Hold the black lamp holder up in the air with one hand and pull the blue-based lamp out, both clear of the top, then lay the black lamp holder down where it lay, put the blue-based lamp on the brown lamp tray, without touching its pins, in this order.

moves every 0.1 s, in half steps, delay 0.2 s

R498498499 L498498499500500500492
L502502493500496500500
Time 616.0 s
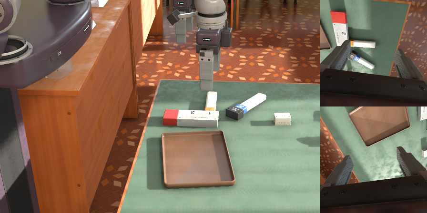C529 R523637530500600500523500597094e470536523 L513648628500600500523500597094e479531619

L511510487500490498486
L525524475500480498500
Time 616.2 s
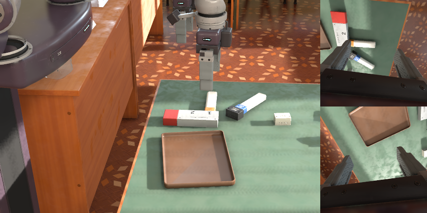C529 R523637530500600500523500597094e470536523 L513648628500600500523500597086e479531619

L540538463501470498491
L552546452501462496500
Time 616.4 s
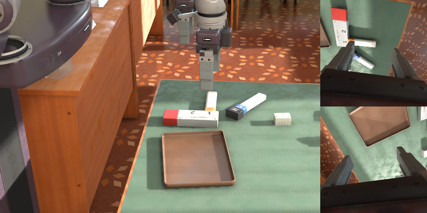C529 R523637530500600500523500597094e470536523 L515650626501600500518500598078e480532619

L555550449499458494492
L555550449500458494500
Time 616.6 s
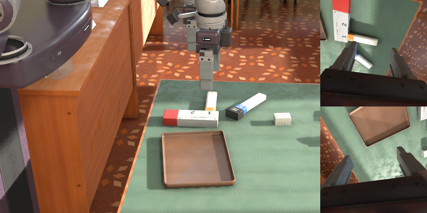C529 R523637530500600500523500597094e470536523 L520655622501600501505499600069e485536617

L557550448500458494500
L557550447500458494500
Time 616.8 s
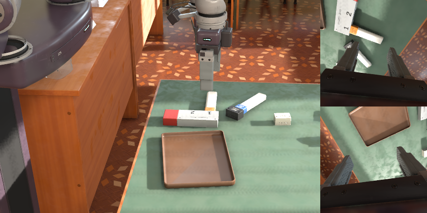C529 R523637530500600500523500597094e470536523 L528662615503600501485499599061e492544612

L557552448500458494500
L556552451500458494500
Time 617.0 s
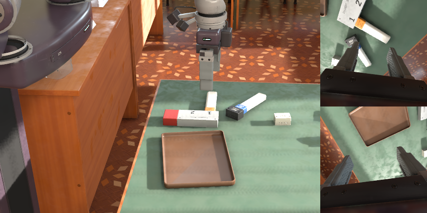C529 R523637530500600500523500597094e470536523 L533667611504600502473499596061e495548610

L550550452500458494500
L542550461502458493500
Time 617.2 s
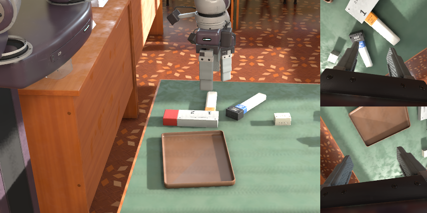C529 R523637530500600500523500597094e470536523 L539672605505600503458499591061e499555606

L530548472503460495500
L518538483501466496500
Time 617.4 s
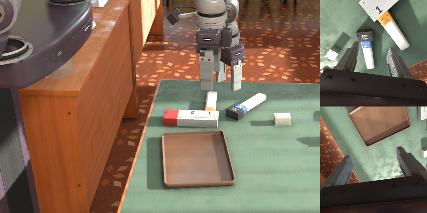C529 R523637530500600500523500597094e470536523 L545678600506600505444499583061e502562602

L506524492501478496500
L500512498501488498500
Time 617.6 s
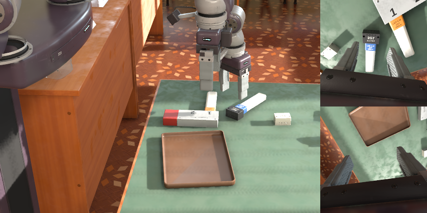C529 R523637530500600500523500597094e470536523 L548684598506600507433499574061e504569599

L498504500500496498500
hold
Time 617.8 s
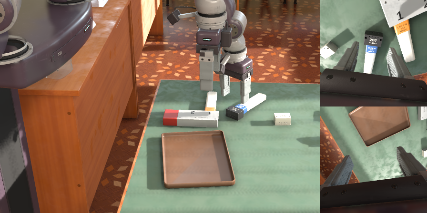C529 R523637530500600500523500597094e470536523 L548686597506600508428499569061e505572598

hold
hold
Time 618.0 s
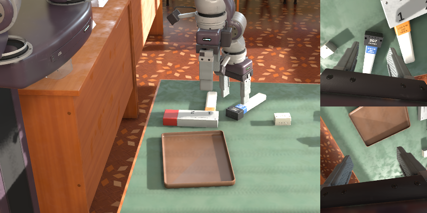C529 R523637530500600500523500597094e470536523 L548686597507600507427500568061e505573598

hold
L498496499
hold
L496496499
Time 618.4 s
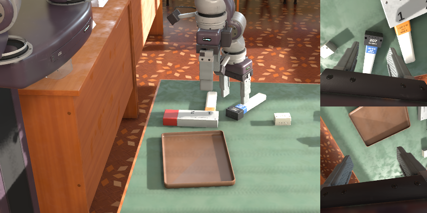C529 R523637530500600500523500597094e470536523 L548686597507600507427500569061e505573598

hold
hold
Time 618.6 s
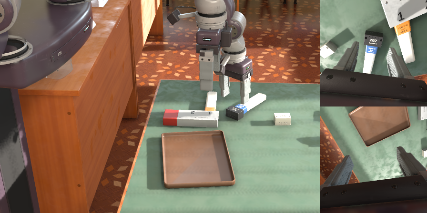C529 R523637530500600500523500597094e470536523 L548686597507599507427500569061e505572598

L500500498
L500510498500498500500
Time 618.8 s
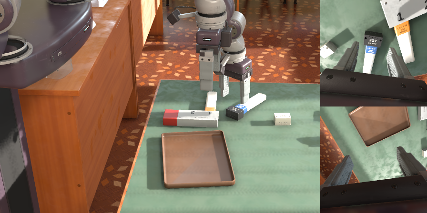C529 R523637530500600500523500597094e470536523 L548686597507599507427500569061e504572598

L500524498
L500538498500498500500
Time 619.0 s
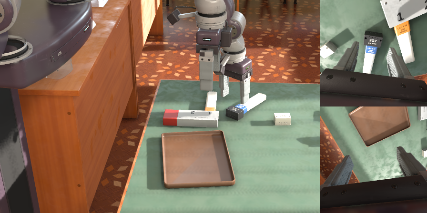C529 R523637530500600500523500597094e470536523 L548686597507600507427500569061e505572598

L500544498
L500540500
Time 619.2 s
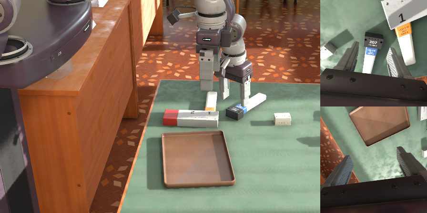C529 R523637530500600500523500597094e470536523 L548689597507600507427500568061e505575598

L498534500
L498522499
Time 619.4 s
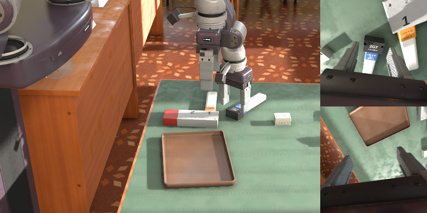C529 R523637530500600500523500597094e470536523 L549694597506600507426500567061e506580598

L498510499
hold
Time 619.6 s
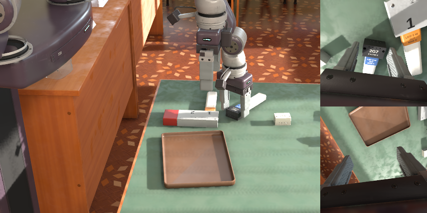C529 R523637530500600500523500597094e470536523 L549698597506600507426499567061e506584598

L498500500
hold
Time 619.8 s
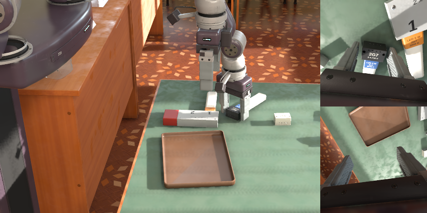C529 R523637530500600500523500597094e470536523 L548700597506600507426500567061e506585598

L498498500500500500460
L498496499500500500460
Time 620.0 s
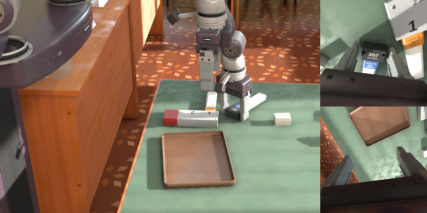C529 R523637530500600500523500597094e470536523 L548700597506600507426500567061e506586598

L498496499502500500460
L500498498502500500490
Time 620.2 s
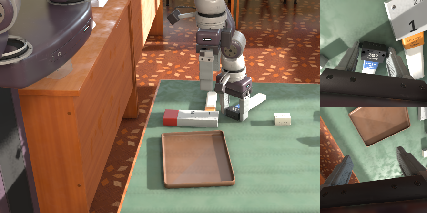C529 R523637530500600500523500597094e470536523 L548700597506600507426500567044e506586598

L500498500500500500490
L498496500500500500490
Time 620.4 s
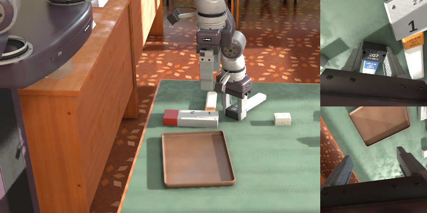C529 R523637530500600500523500597094e470536523 L548700597506599508426500567044e506586597

hold
L498498499
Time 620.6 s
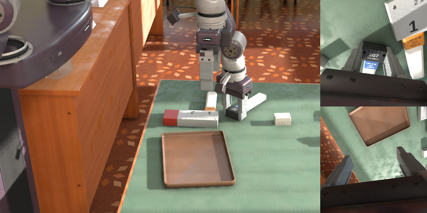C529 R523637530500600500523500597094e470536523 L549700597506600508426499567044e506586597

hold
hold
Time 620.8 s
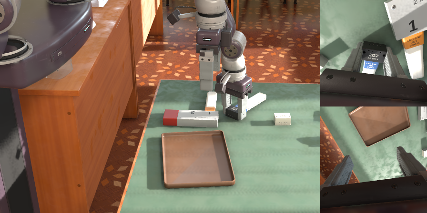C529 R523637530500600500523500597094e470536523 L548700597506599508426499567044e506586597

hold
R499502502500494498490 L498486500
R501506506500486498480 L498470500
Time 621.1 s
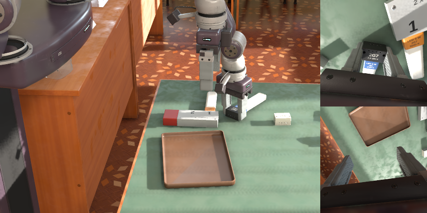C529 R523637530500600500523500597094e470536523 L548700597506599508426499567044e506586597

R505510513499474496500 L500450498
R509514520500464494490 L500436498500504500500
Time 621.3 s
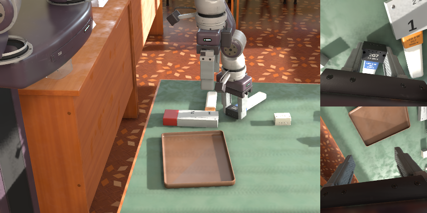C529 R523638531500600500520500598074e470536523 L549698597507599508426500567044e506585597

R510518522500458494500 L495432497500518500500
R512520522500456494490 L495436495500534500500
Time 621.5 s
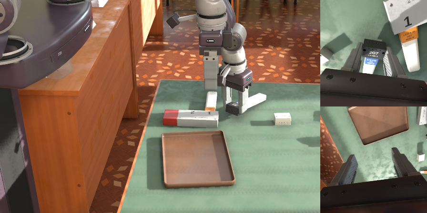C529 R524639533502600500509500600064e470537524 L549692597507599508426500568046e506580597

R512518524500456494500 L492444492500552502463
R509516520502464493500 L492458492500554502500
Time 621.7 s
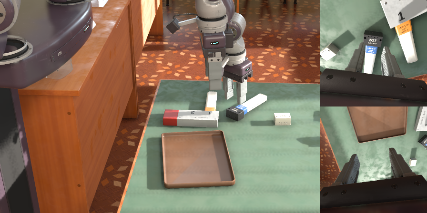C529 R526641535504600500493500600054e471539525 L548685597508599507433500574034e505573598

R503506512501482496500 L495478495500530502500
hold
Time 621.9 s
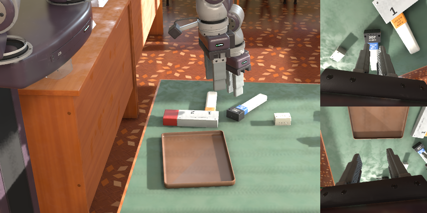C529 R527644538506600501477500597054e472541526 L548680596509599505449500586004e503567598

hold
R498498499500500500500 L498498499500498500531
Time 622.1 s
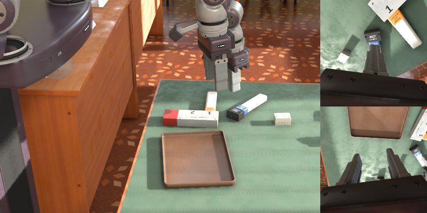C529 R528644539507600502472500596054e472541527 L547678595509599505457500590000e503564598

L500504500500492500500
L504512499500480500540
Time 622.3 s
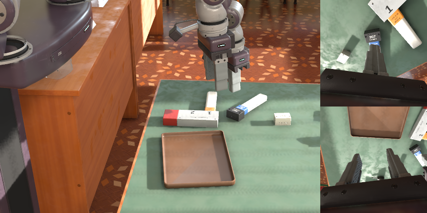C529 R528644539507600502472500596054e472541527 L547678595509599505456500590001e503564598

L506524499500464500530
L504532499500456500500
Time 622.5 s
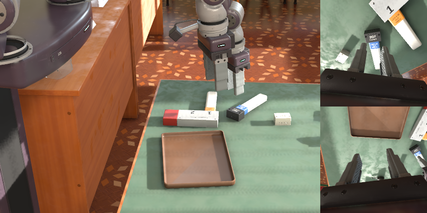C529 R528644539507600502472500596054e472541527 L548679595509599505452500588046e503565598

L502528500500462498500
L500518500500474498500
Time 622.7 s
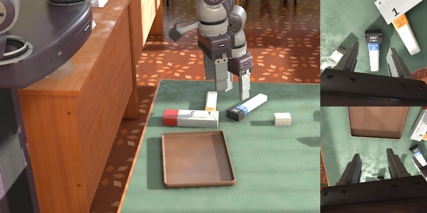C529 R528644539507600502472500596054e472541527 L549683595507600506439499580061e504568597

L498508499500486500500
L498500499
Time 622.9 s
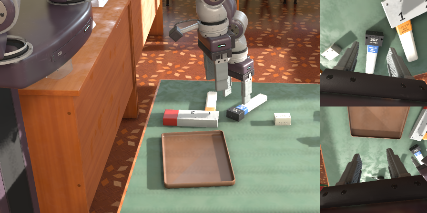C529 R528644539507600502472500596054e472541527 L549686595507600507430500571061e505572597

hold
hold
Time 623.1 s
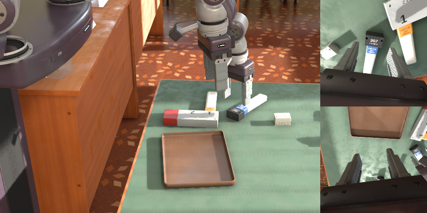C529 R528644539507600502472500596054e472541527 L549686595506600507427499568061e505573597

L498510499500500498500
L498524499
L498536500
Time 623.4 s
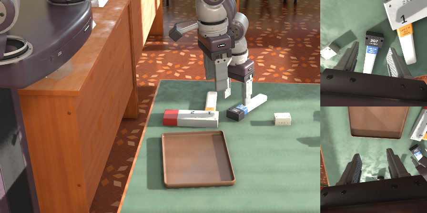C529 R528644539507600502472500596054e472541527 L549686595506600507427500568061e505573597

L498544500
L496542501
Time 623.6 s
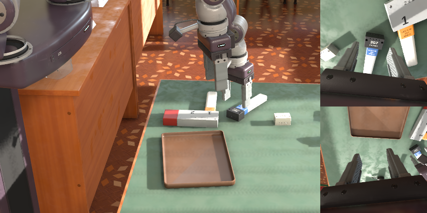C529 R528644539507600502472500596054e472541527 L549689595507600507427500568061e505576597

L498532499
L498520499
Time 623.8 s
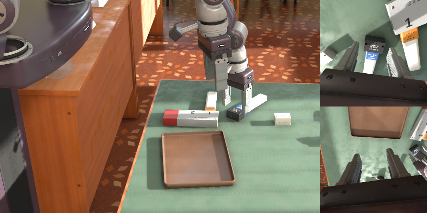C529 R528644539507600502472500596054e472541527 L549694595507600507427500568061e506580597

L498510499
hold
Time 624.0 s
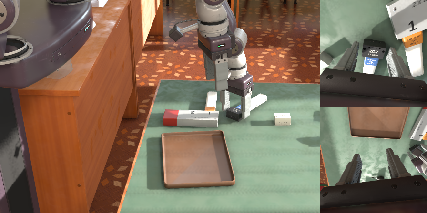C529 R528644539507600502472500596054e472541527 L549698595506600507427500568061e506584597

hold
L500498500500500498460
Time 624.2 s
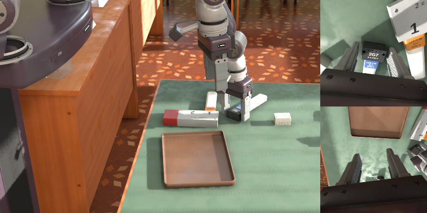C529 R528644539507600502472500596054e472541527 L549700595507600507427500568061e506586597

L500498500500500498460
L498498499500500500460
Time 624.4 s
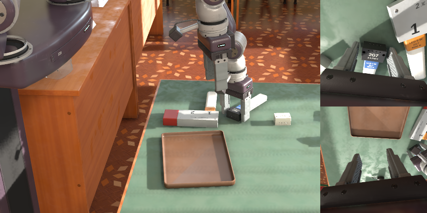C529 R528644539507600502472500596054e472541527 L549700595507600507427500568061e506586597

L498498499500500500490
L498498499500500500490
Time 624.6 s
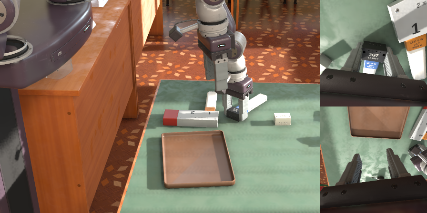C529 R528644539507600502472500596054e472541527 L549700595508599507427501568045e506586597

L498498500500500500490
hold
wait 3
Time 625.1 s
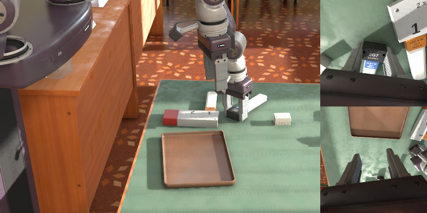C529 R528644539507600502472500596054e472541527 L549700595507599507427501568044e506586597

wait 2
R499500502500496498500 L498486499
R501504506501490498500 L498472499
R502506510501482498500 L498450499
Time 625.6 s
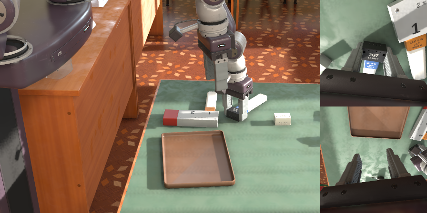C529 R528644539507600502472500596054e472541527 L549700595507599507427501568044e506586597

R505510511501474498500 L498434499500504500500
R506512515501470496500 L495432497500518500500
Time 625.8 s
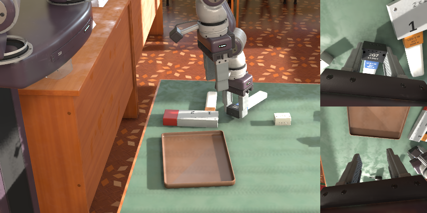C529 R528645540508600503467500594054e472542527 L549696595508599507427501568044e506583597

R506514517503470495500 L495436495502534501500
R506512517503470495500 L492442494502552501500
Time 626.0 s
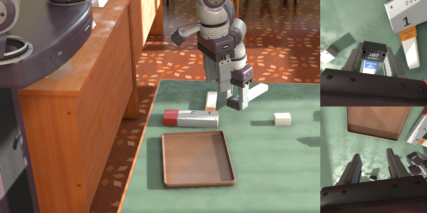C529 R529647542509600504454500589054e473543528 L549687595509599506431502572044e504573597

R506512517503470495500 L490450492500564500500
R506512517503470495500 L487460489500570500500
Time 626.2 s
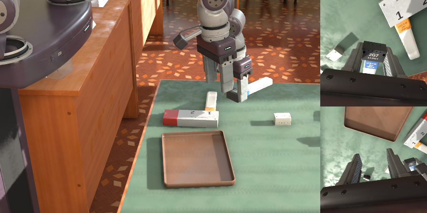C529 R530648543509599506447500585054e474544529 L548682595509599506441501580044e504570597

R506514517503468495500 L487470489500572500500
R506514517505468497500 L487480489500574500500
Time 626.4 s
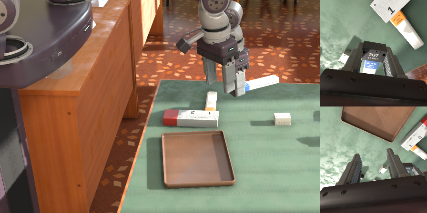C529 R531650546510599508435500576054e475546529 L547676594511599503470501595044e502562597

R506512517505470497500 L487486489502574500500
R506512517505470497500 L484492487502572500500
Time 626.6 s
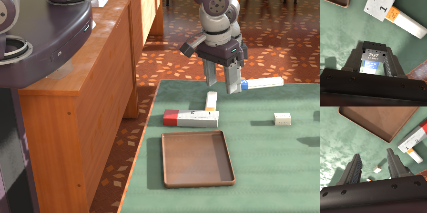C529 R532651547510599510428500570054e475547530 L546675593511599500490501600044e501561597

R504512517503468497500 L484496487500572500500
R504512517503470497500 L485498489500572500500
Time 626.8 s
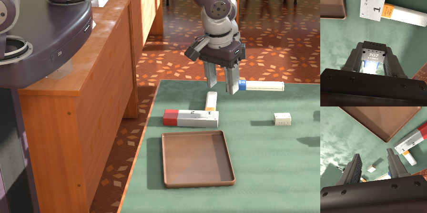C529 R533653549510599513421500561054e476549530 L544674591511599498518500598044e501559598

R504512517505470497500 L485498489500572498500
R504512517505470497500 L484498487500574498500
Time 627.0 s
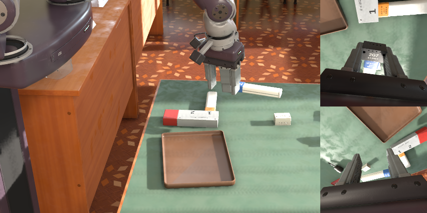C529 R534654551509598515414500551054e477551530 L543674590510599495544500590044e500558598

R504512516505470497500 L484496487500574500500
R504514516506468499500 L483498490500572500500
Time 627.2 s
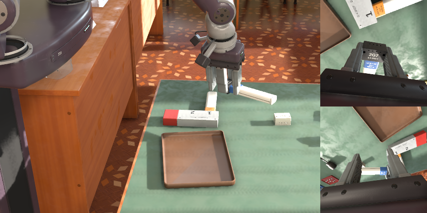C529 R534656554508598518409500540054e478554530 L542674589509599492567500574044e500558598

R503514514506468499500 L485498489498572499500
R502512510506472499500 L485498491498570500500
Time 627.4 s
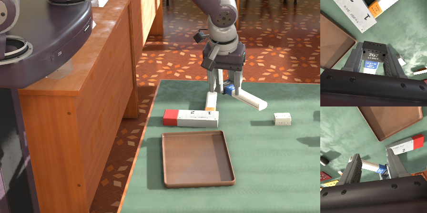C529 R535657555506598521404500529054e479556531 L540674588507599490585500553044e499558598

R500510508504474499500 L488496493500564500500
R499508504504480499500 L488498493500548500500
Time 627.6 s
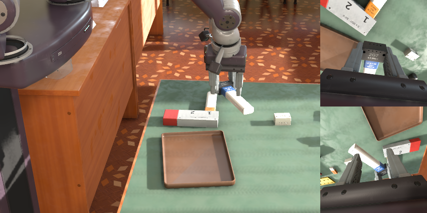C529 R536659557504597523402500517054e481559531 L538674587504599488596500528044e499559598

R498504500502486500500 L493498496500530498500
L495496497500516498500
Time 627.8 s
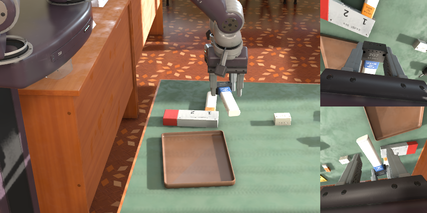C529 R536660558502597525400500508054e482562531 L537674586501599488600500506044e499559598

L498496499
hold
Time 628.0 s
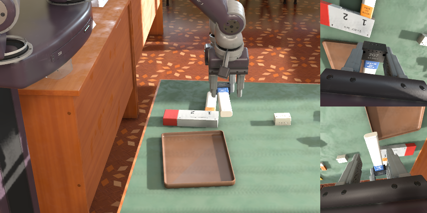C529 R536661558500597526400499504054e482563531 L537674586500599488600499496044e499559598

hold
hold
hold
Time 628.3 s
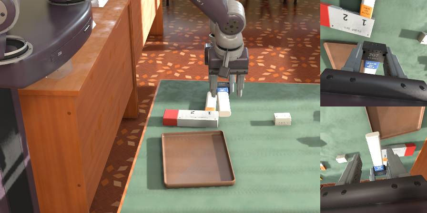C529 R536661558501597526400499504054e482563531 L537674586500599488600499495044e499559598

R495496497
hold
hold
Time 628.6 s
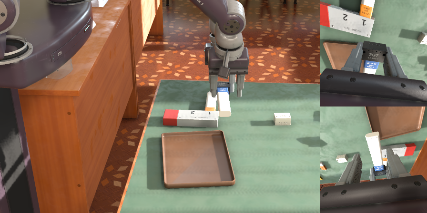C529 R536661558501597526400500504054e482563531 L537674586500599488600499495044e499559598

hold
R496508509500500498500
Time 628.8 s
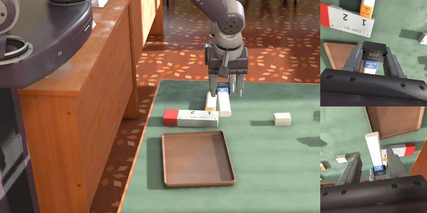C529 R536661558501597526400500504054e482562531 L537674586500599488600499495044e499559598

R494518518
R493530522
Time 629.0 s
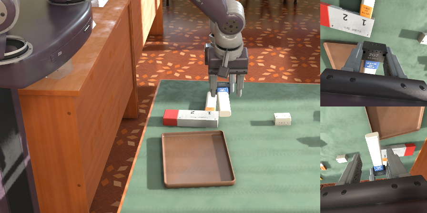C529 R536661558501597525400500504054e482563531 L537674586500599488600499495044e499559598

R497538519501500498500
R497538513
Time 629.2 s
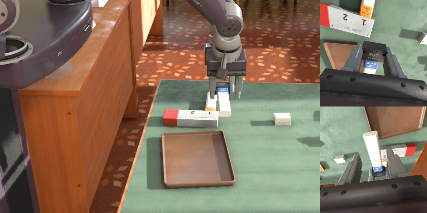C529 R535664560501597525400500504054e482564532 L537674586500599488600499495044e499559598

R498528509
R497518505500500498500
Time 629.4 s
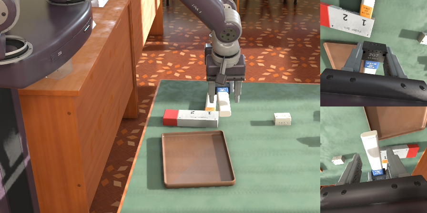C529 R535668563502597525400501504054e483568533 L537674586500599488600499495044e499559598

R499510502
hold
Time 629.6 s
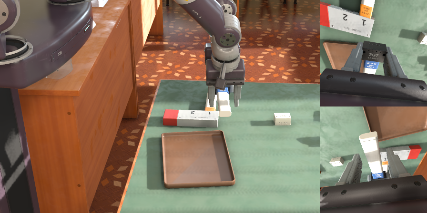C529 R535671563502597526400501504054e483571534 L537674586500599488600499495044e499559598

hold
R496498499500500500460
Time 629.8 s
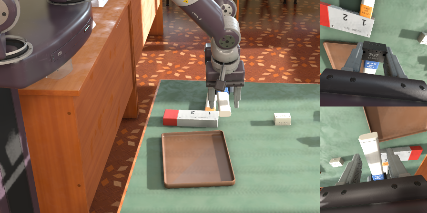C529 R535672564502597525400501504054e483572535 L537674586500599488600499495044e499559598

R496498499500500500460
R498498499500500500464
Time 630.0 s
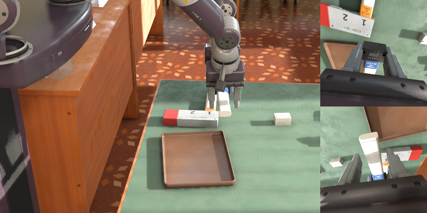C529 R535672564502597525400501504036e483572535 L537674586500599488600499495044e499559598

hold
hold
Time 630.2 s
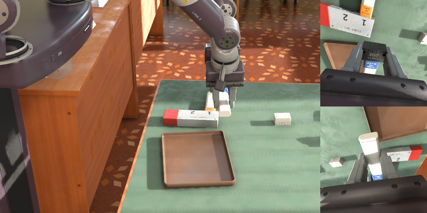C529 R535672564502597525400501504030e483572535 L537674586500599488600499495044e499559598

hold
R496498493
R497498486
R496498474
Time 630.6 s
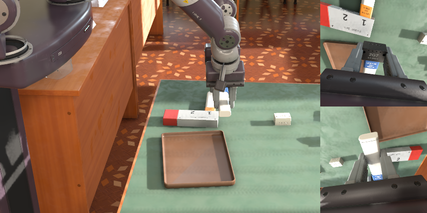C529 R535672564502597525400501504030e483572535 L537674586500599488600499495044e499559598

R497498464
R496498450
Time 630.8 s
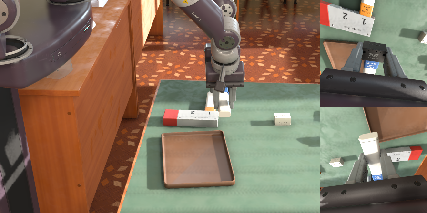C529 R535672563502597526400501504030e483572534 L537674585500599487600499495044e499559598

R496496450
R495498456
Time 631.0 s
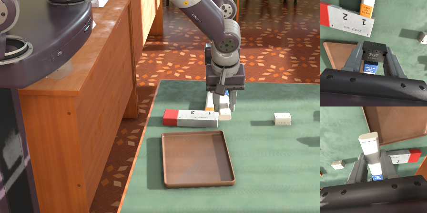C529 R535673558502597526400501504030e483571532 L537674586500599487600499495044e499559598

R498496468
hold
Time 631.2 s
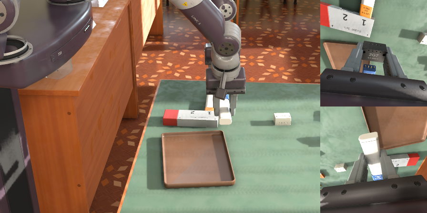C529 R535673553502597525400501504030e483570529 L537674586500599488600499495044e499559598

R497498495
hold
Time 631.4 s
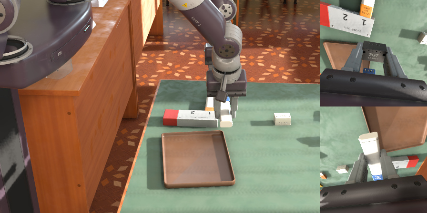C529 R535672550502597525400501504030e484569527 L537674586500599488600499495044e499559598

hold
R496500499 L500498500500490500500
R493502498 L502498501500478500500
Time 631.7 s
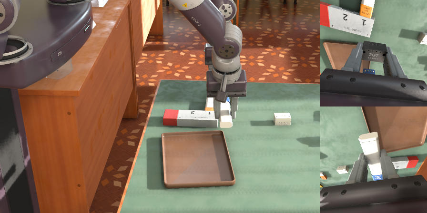C529 R535672550502597525400501504030e484569527 L537674586500599488600499495044e499559598

R488504495 L503498503500462500500
R485504491500498500500 L506498507500448500500
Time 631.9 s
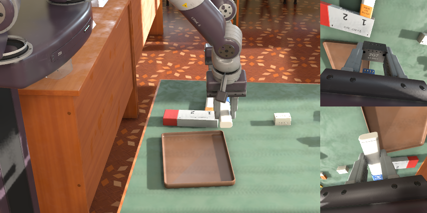C529 R534673550502597525400501504030e484569527 L537674586501599488600499498044e499559598

R483506490 L508498508500438500500
R483506490 L508498508500436500500
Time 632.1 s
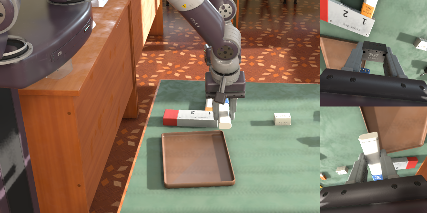C529 R533673549502597525400501504030e483569526 L538674586502599488599499512044e499559598

R481508490500498500500 L511496510500436500500
R483508492 L511496510500434500500
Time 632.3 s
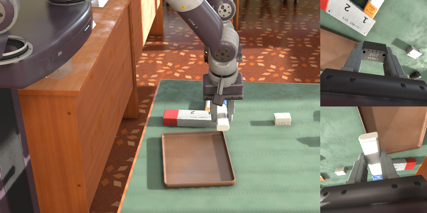C529 R532674548502597525400501503030e483569526 L539674587505599488594500535044e499559599

R483508492 L511498510500434500500
R481506490 L511498510500434500500
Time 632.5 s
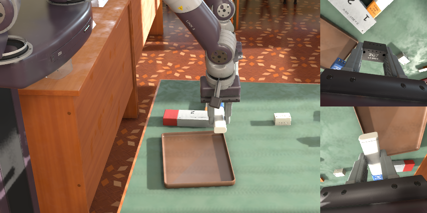C529 R530675547502597525400501502030e483568525 L540674588507599489583500557044e499558599

R481506490502498500500 L509498510502434500500
R483508490 L509498510502436500500
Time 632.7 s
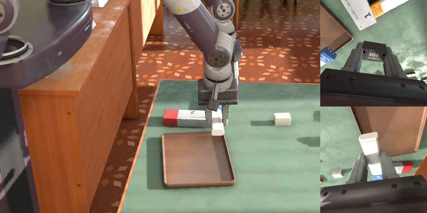C529 R529676547502597525400501502030e482568525 L542673590510599491566500575044e500558599

R483506490500498502500 L509498510500434500500
R481506490 L511498512500434500500
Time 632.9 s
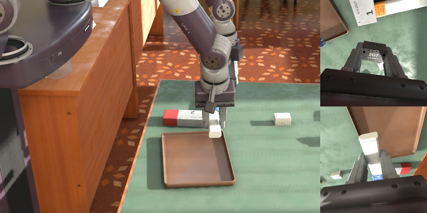C529 R526678545502597526400501501030e482568524 L543674591512599495539500592044e501558598

R482508492500498500500 L509504512500434500500
R483508492 L509510510500434500500
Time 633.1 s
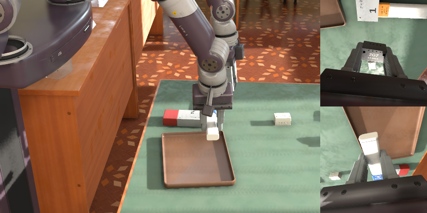C529 R525678545501597526400501501030e482568524 L544674592512599497522500598044e501558598

R483508490 L509522510500434498500
R483508490500498500500 L509534510500434498500
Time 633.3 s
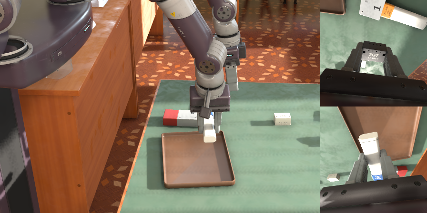C529 R523679544501597526400501500030e482568523 L546674593512599500497500600044e501559598

R483506490 L504548509500434500500
R481506490 L504556509502438500500
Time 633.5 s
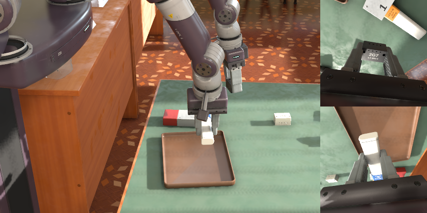C529 R522680543501597526400501500030e481568523 L547677595512599503472500596044e502562598

R482508492500498500500 L503558505501450498500
R483508492 L501552504500464498500
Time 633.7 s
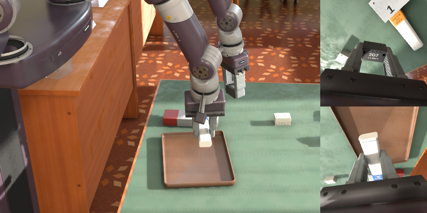C529 R520681542501597526400501499030e481569522 L548682596510599506449500586044e504567598

R483508490 L499544502500480498500
R483506492500498500500 L498538500
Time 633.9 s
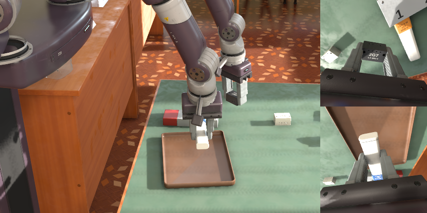C529 R518682541501597526400501499030e480569522 L549689597509599508433500574044e505574597

R486506493 L498530499
R491506496 L498522499
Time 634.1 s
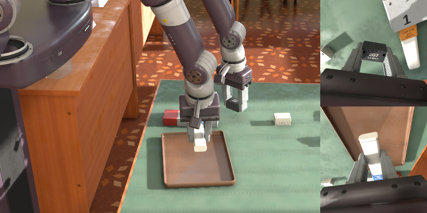C529 R517684540500597526400501498030e480569521 L549694597508599509427500568044e506579597

R495506497 L498514499
L498506499
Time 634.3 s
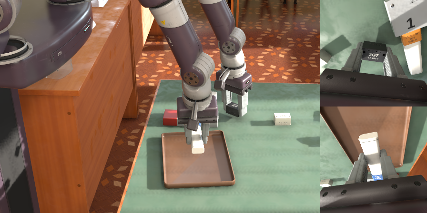C529 R516684539500597526400501498030e480569521 L549698597509599509427500568044e506583597

hold
hold
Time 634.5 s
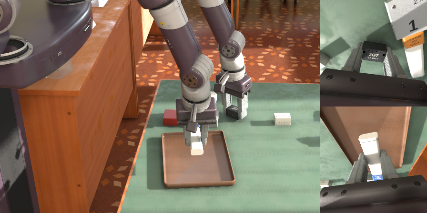C529 R515685539500597526400501497030e480570521 L549700597509599509427500568044e506585597

L498498500
hold
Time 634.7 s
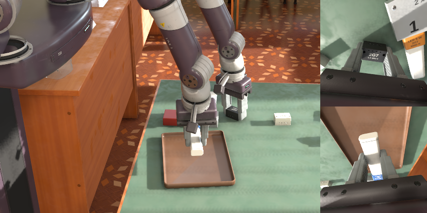C529 R515685539500597526400501497030e480570520 L549700597509599509427501568044e506585597

L498498500500498500517
hold
L498498499500500500500
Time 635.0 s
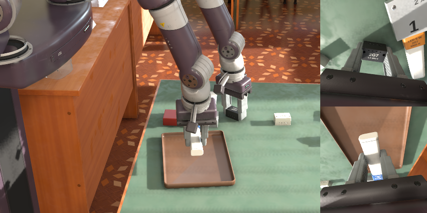C529 R515685539500597526400501497030e480570520 L549700597509599509427501568044e506585597

hold
R498500499 L498496499
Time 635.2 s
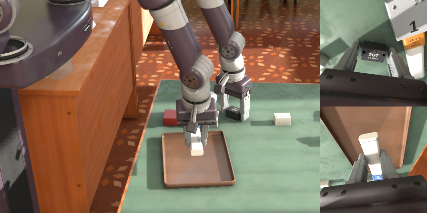C529 R515685539500597526400501497030e480570520 L549700597509599509426500568061e506585597

R498510499 L500486500
R498524500 L500470500
R498538500 L498448500
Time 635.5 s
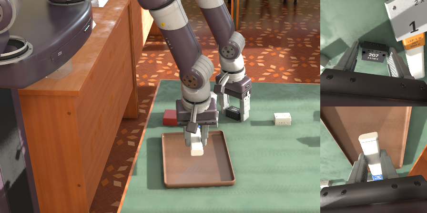C529 R515686539500597526400501497030e480570520 L549700597509599509427500568061e506585597

R498544499500500500500 L498428499
R498540499 L498420499
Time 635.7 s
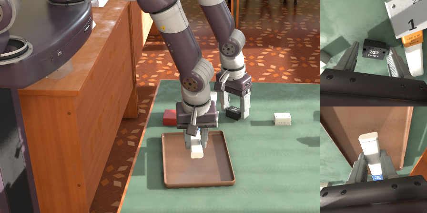C529 R515688539500597526400500497030e481573521 L549697597509599509427501568061e506582597

R498532499 L498422499
R498522500 L498440500
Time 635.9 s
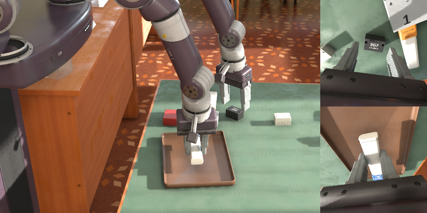C529 R515693539499597526400500497030e481578521 L549690597509599509427501568061e505575597

R498512500 L498462500
L498480500
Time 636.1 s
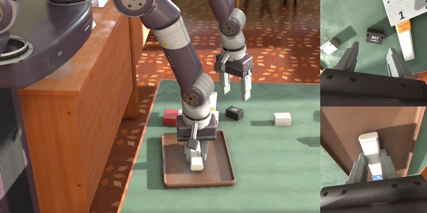C529 R515697539499597526400500497030e482581521 L549681597510599509427501568061e504568597

hold
hold
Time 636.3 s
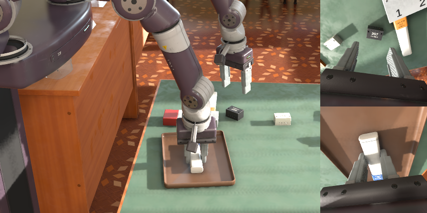C529 R515699539500597526400500497030e482583521 L549677597509599509427501568061e503564597

L498500499
R498502499500500500526
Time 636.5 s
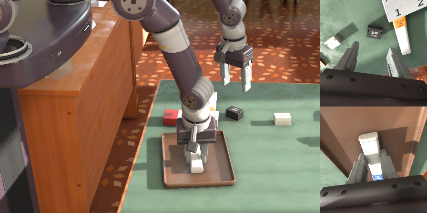C529 R515699539500597526400500497030e482583521 L549676597509599509427501568061e503564597

hold
hold
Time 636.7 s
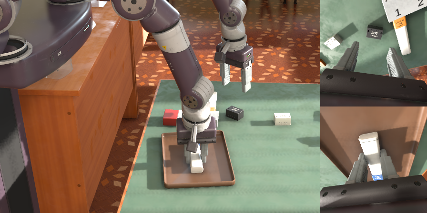C529 R515699539500597526400500497030e482583521 L549676597509599509427501568061e503564597

hold
hold
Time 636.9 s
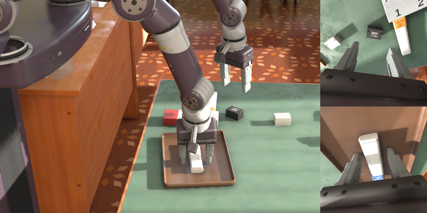C529 R515699539500597526400500497056e482583521 L549676597509599509427500568061e503564597

R498486499
R499470496
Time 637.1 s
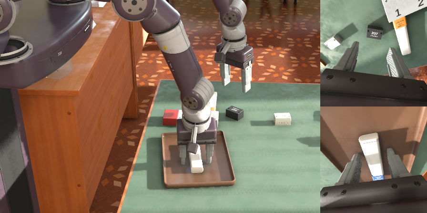C529 R515699539500597526400500497056e482583521 L549676597509599509427500568061e503564597

R498444492
R498426490
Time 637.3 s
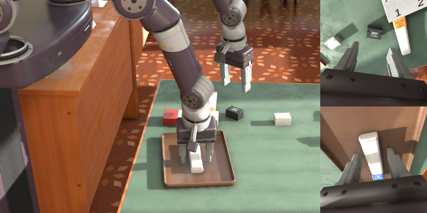C529 R515697539500597526400500497056e481582521 L549676597509599509427500568061e503564597

R499416490
R497420488
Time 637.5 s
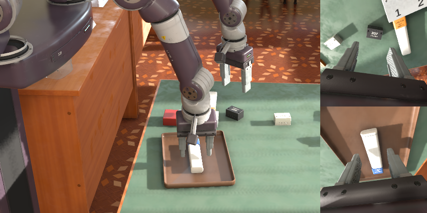C529 R515691538500597526400501498056e481577520 L549676597509599509427500568061e503564597

R498438490
R499460494
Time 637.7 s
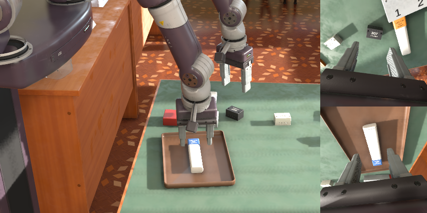C529 R515682537500597526400501498056e479569519 L549676597509599509427500568061e503564597

R500480498
hold
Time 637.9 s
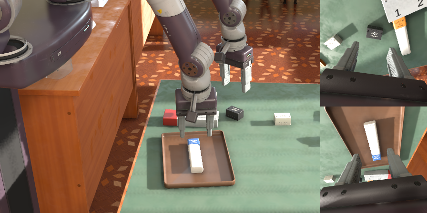C529 R515676536500597526400501497056e478562518 L548676597509599509427500568061e503564597

hold
hold
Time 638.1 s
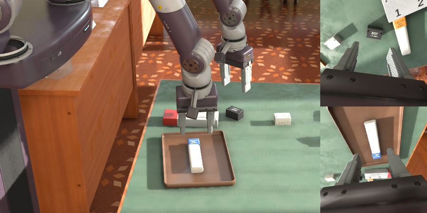C529 R515674536500597526400501498056e478561518 L549676597509599509427500568061e503564597

hold
R498498499
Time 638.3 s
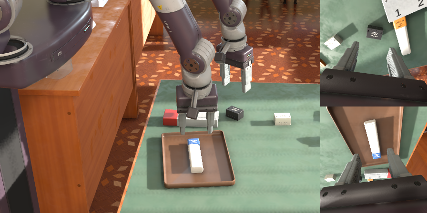C529 R515674536500597526400500497056e478561518 L549676597509599509427500568061e503564597

hold
hold
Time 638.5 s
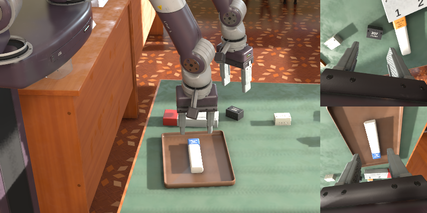C529 R515674536500597526400500497056e478561518 L549676597509599509427500568061e503564597

hold
hold
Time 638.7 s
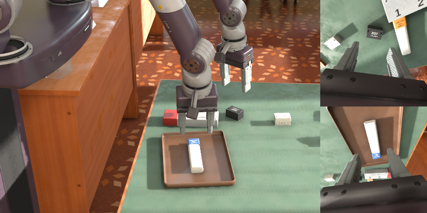C529 R515674536500597526400500497056e478561518 L549676597509599509427500568061e503564597

hold
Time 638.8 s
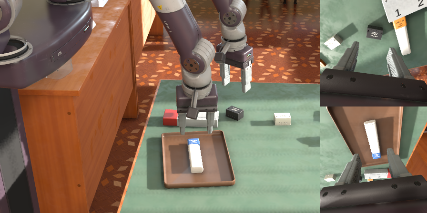C529 R515674536500597526400500497056e478561518 L549676597509599509427500568061e503564597

hold
hold
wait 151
done
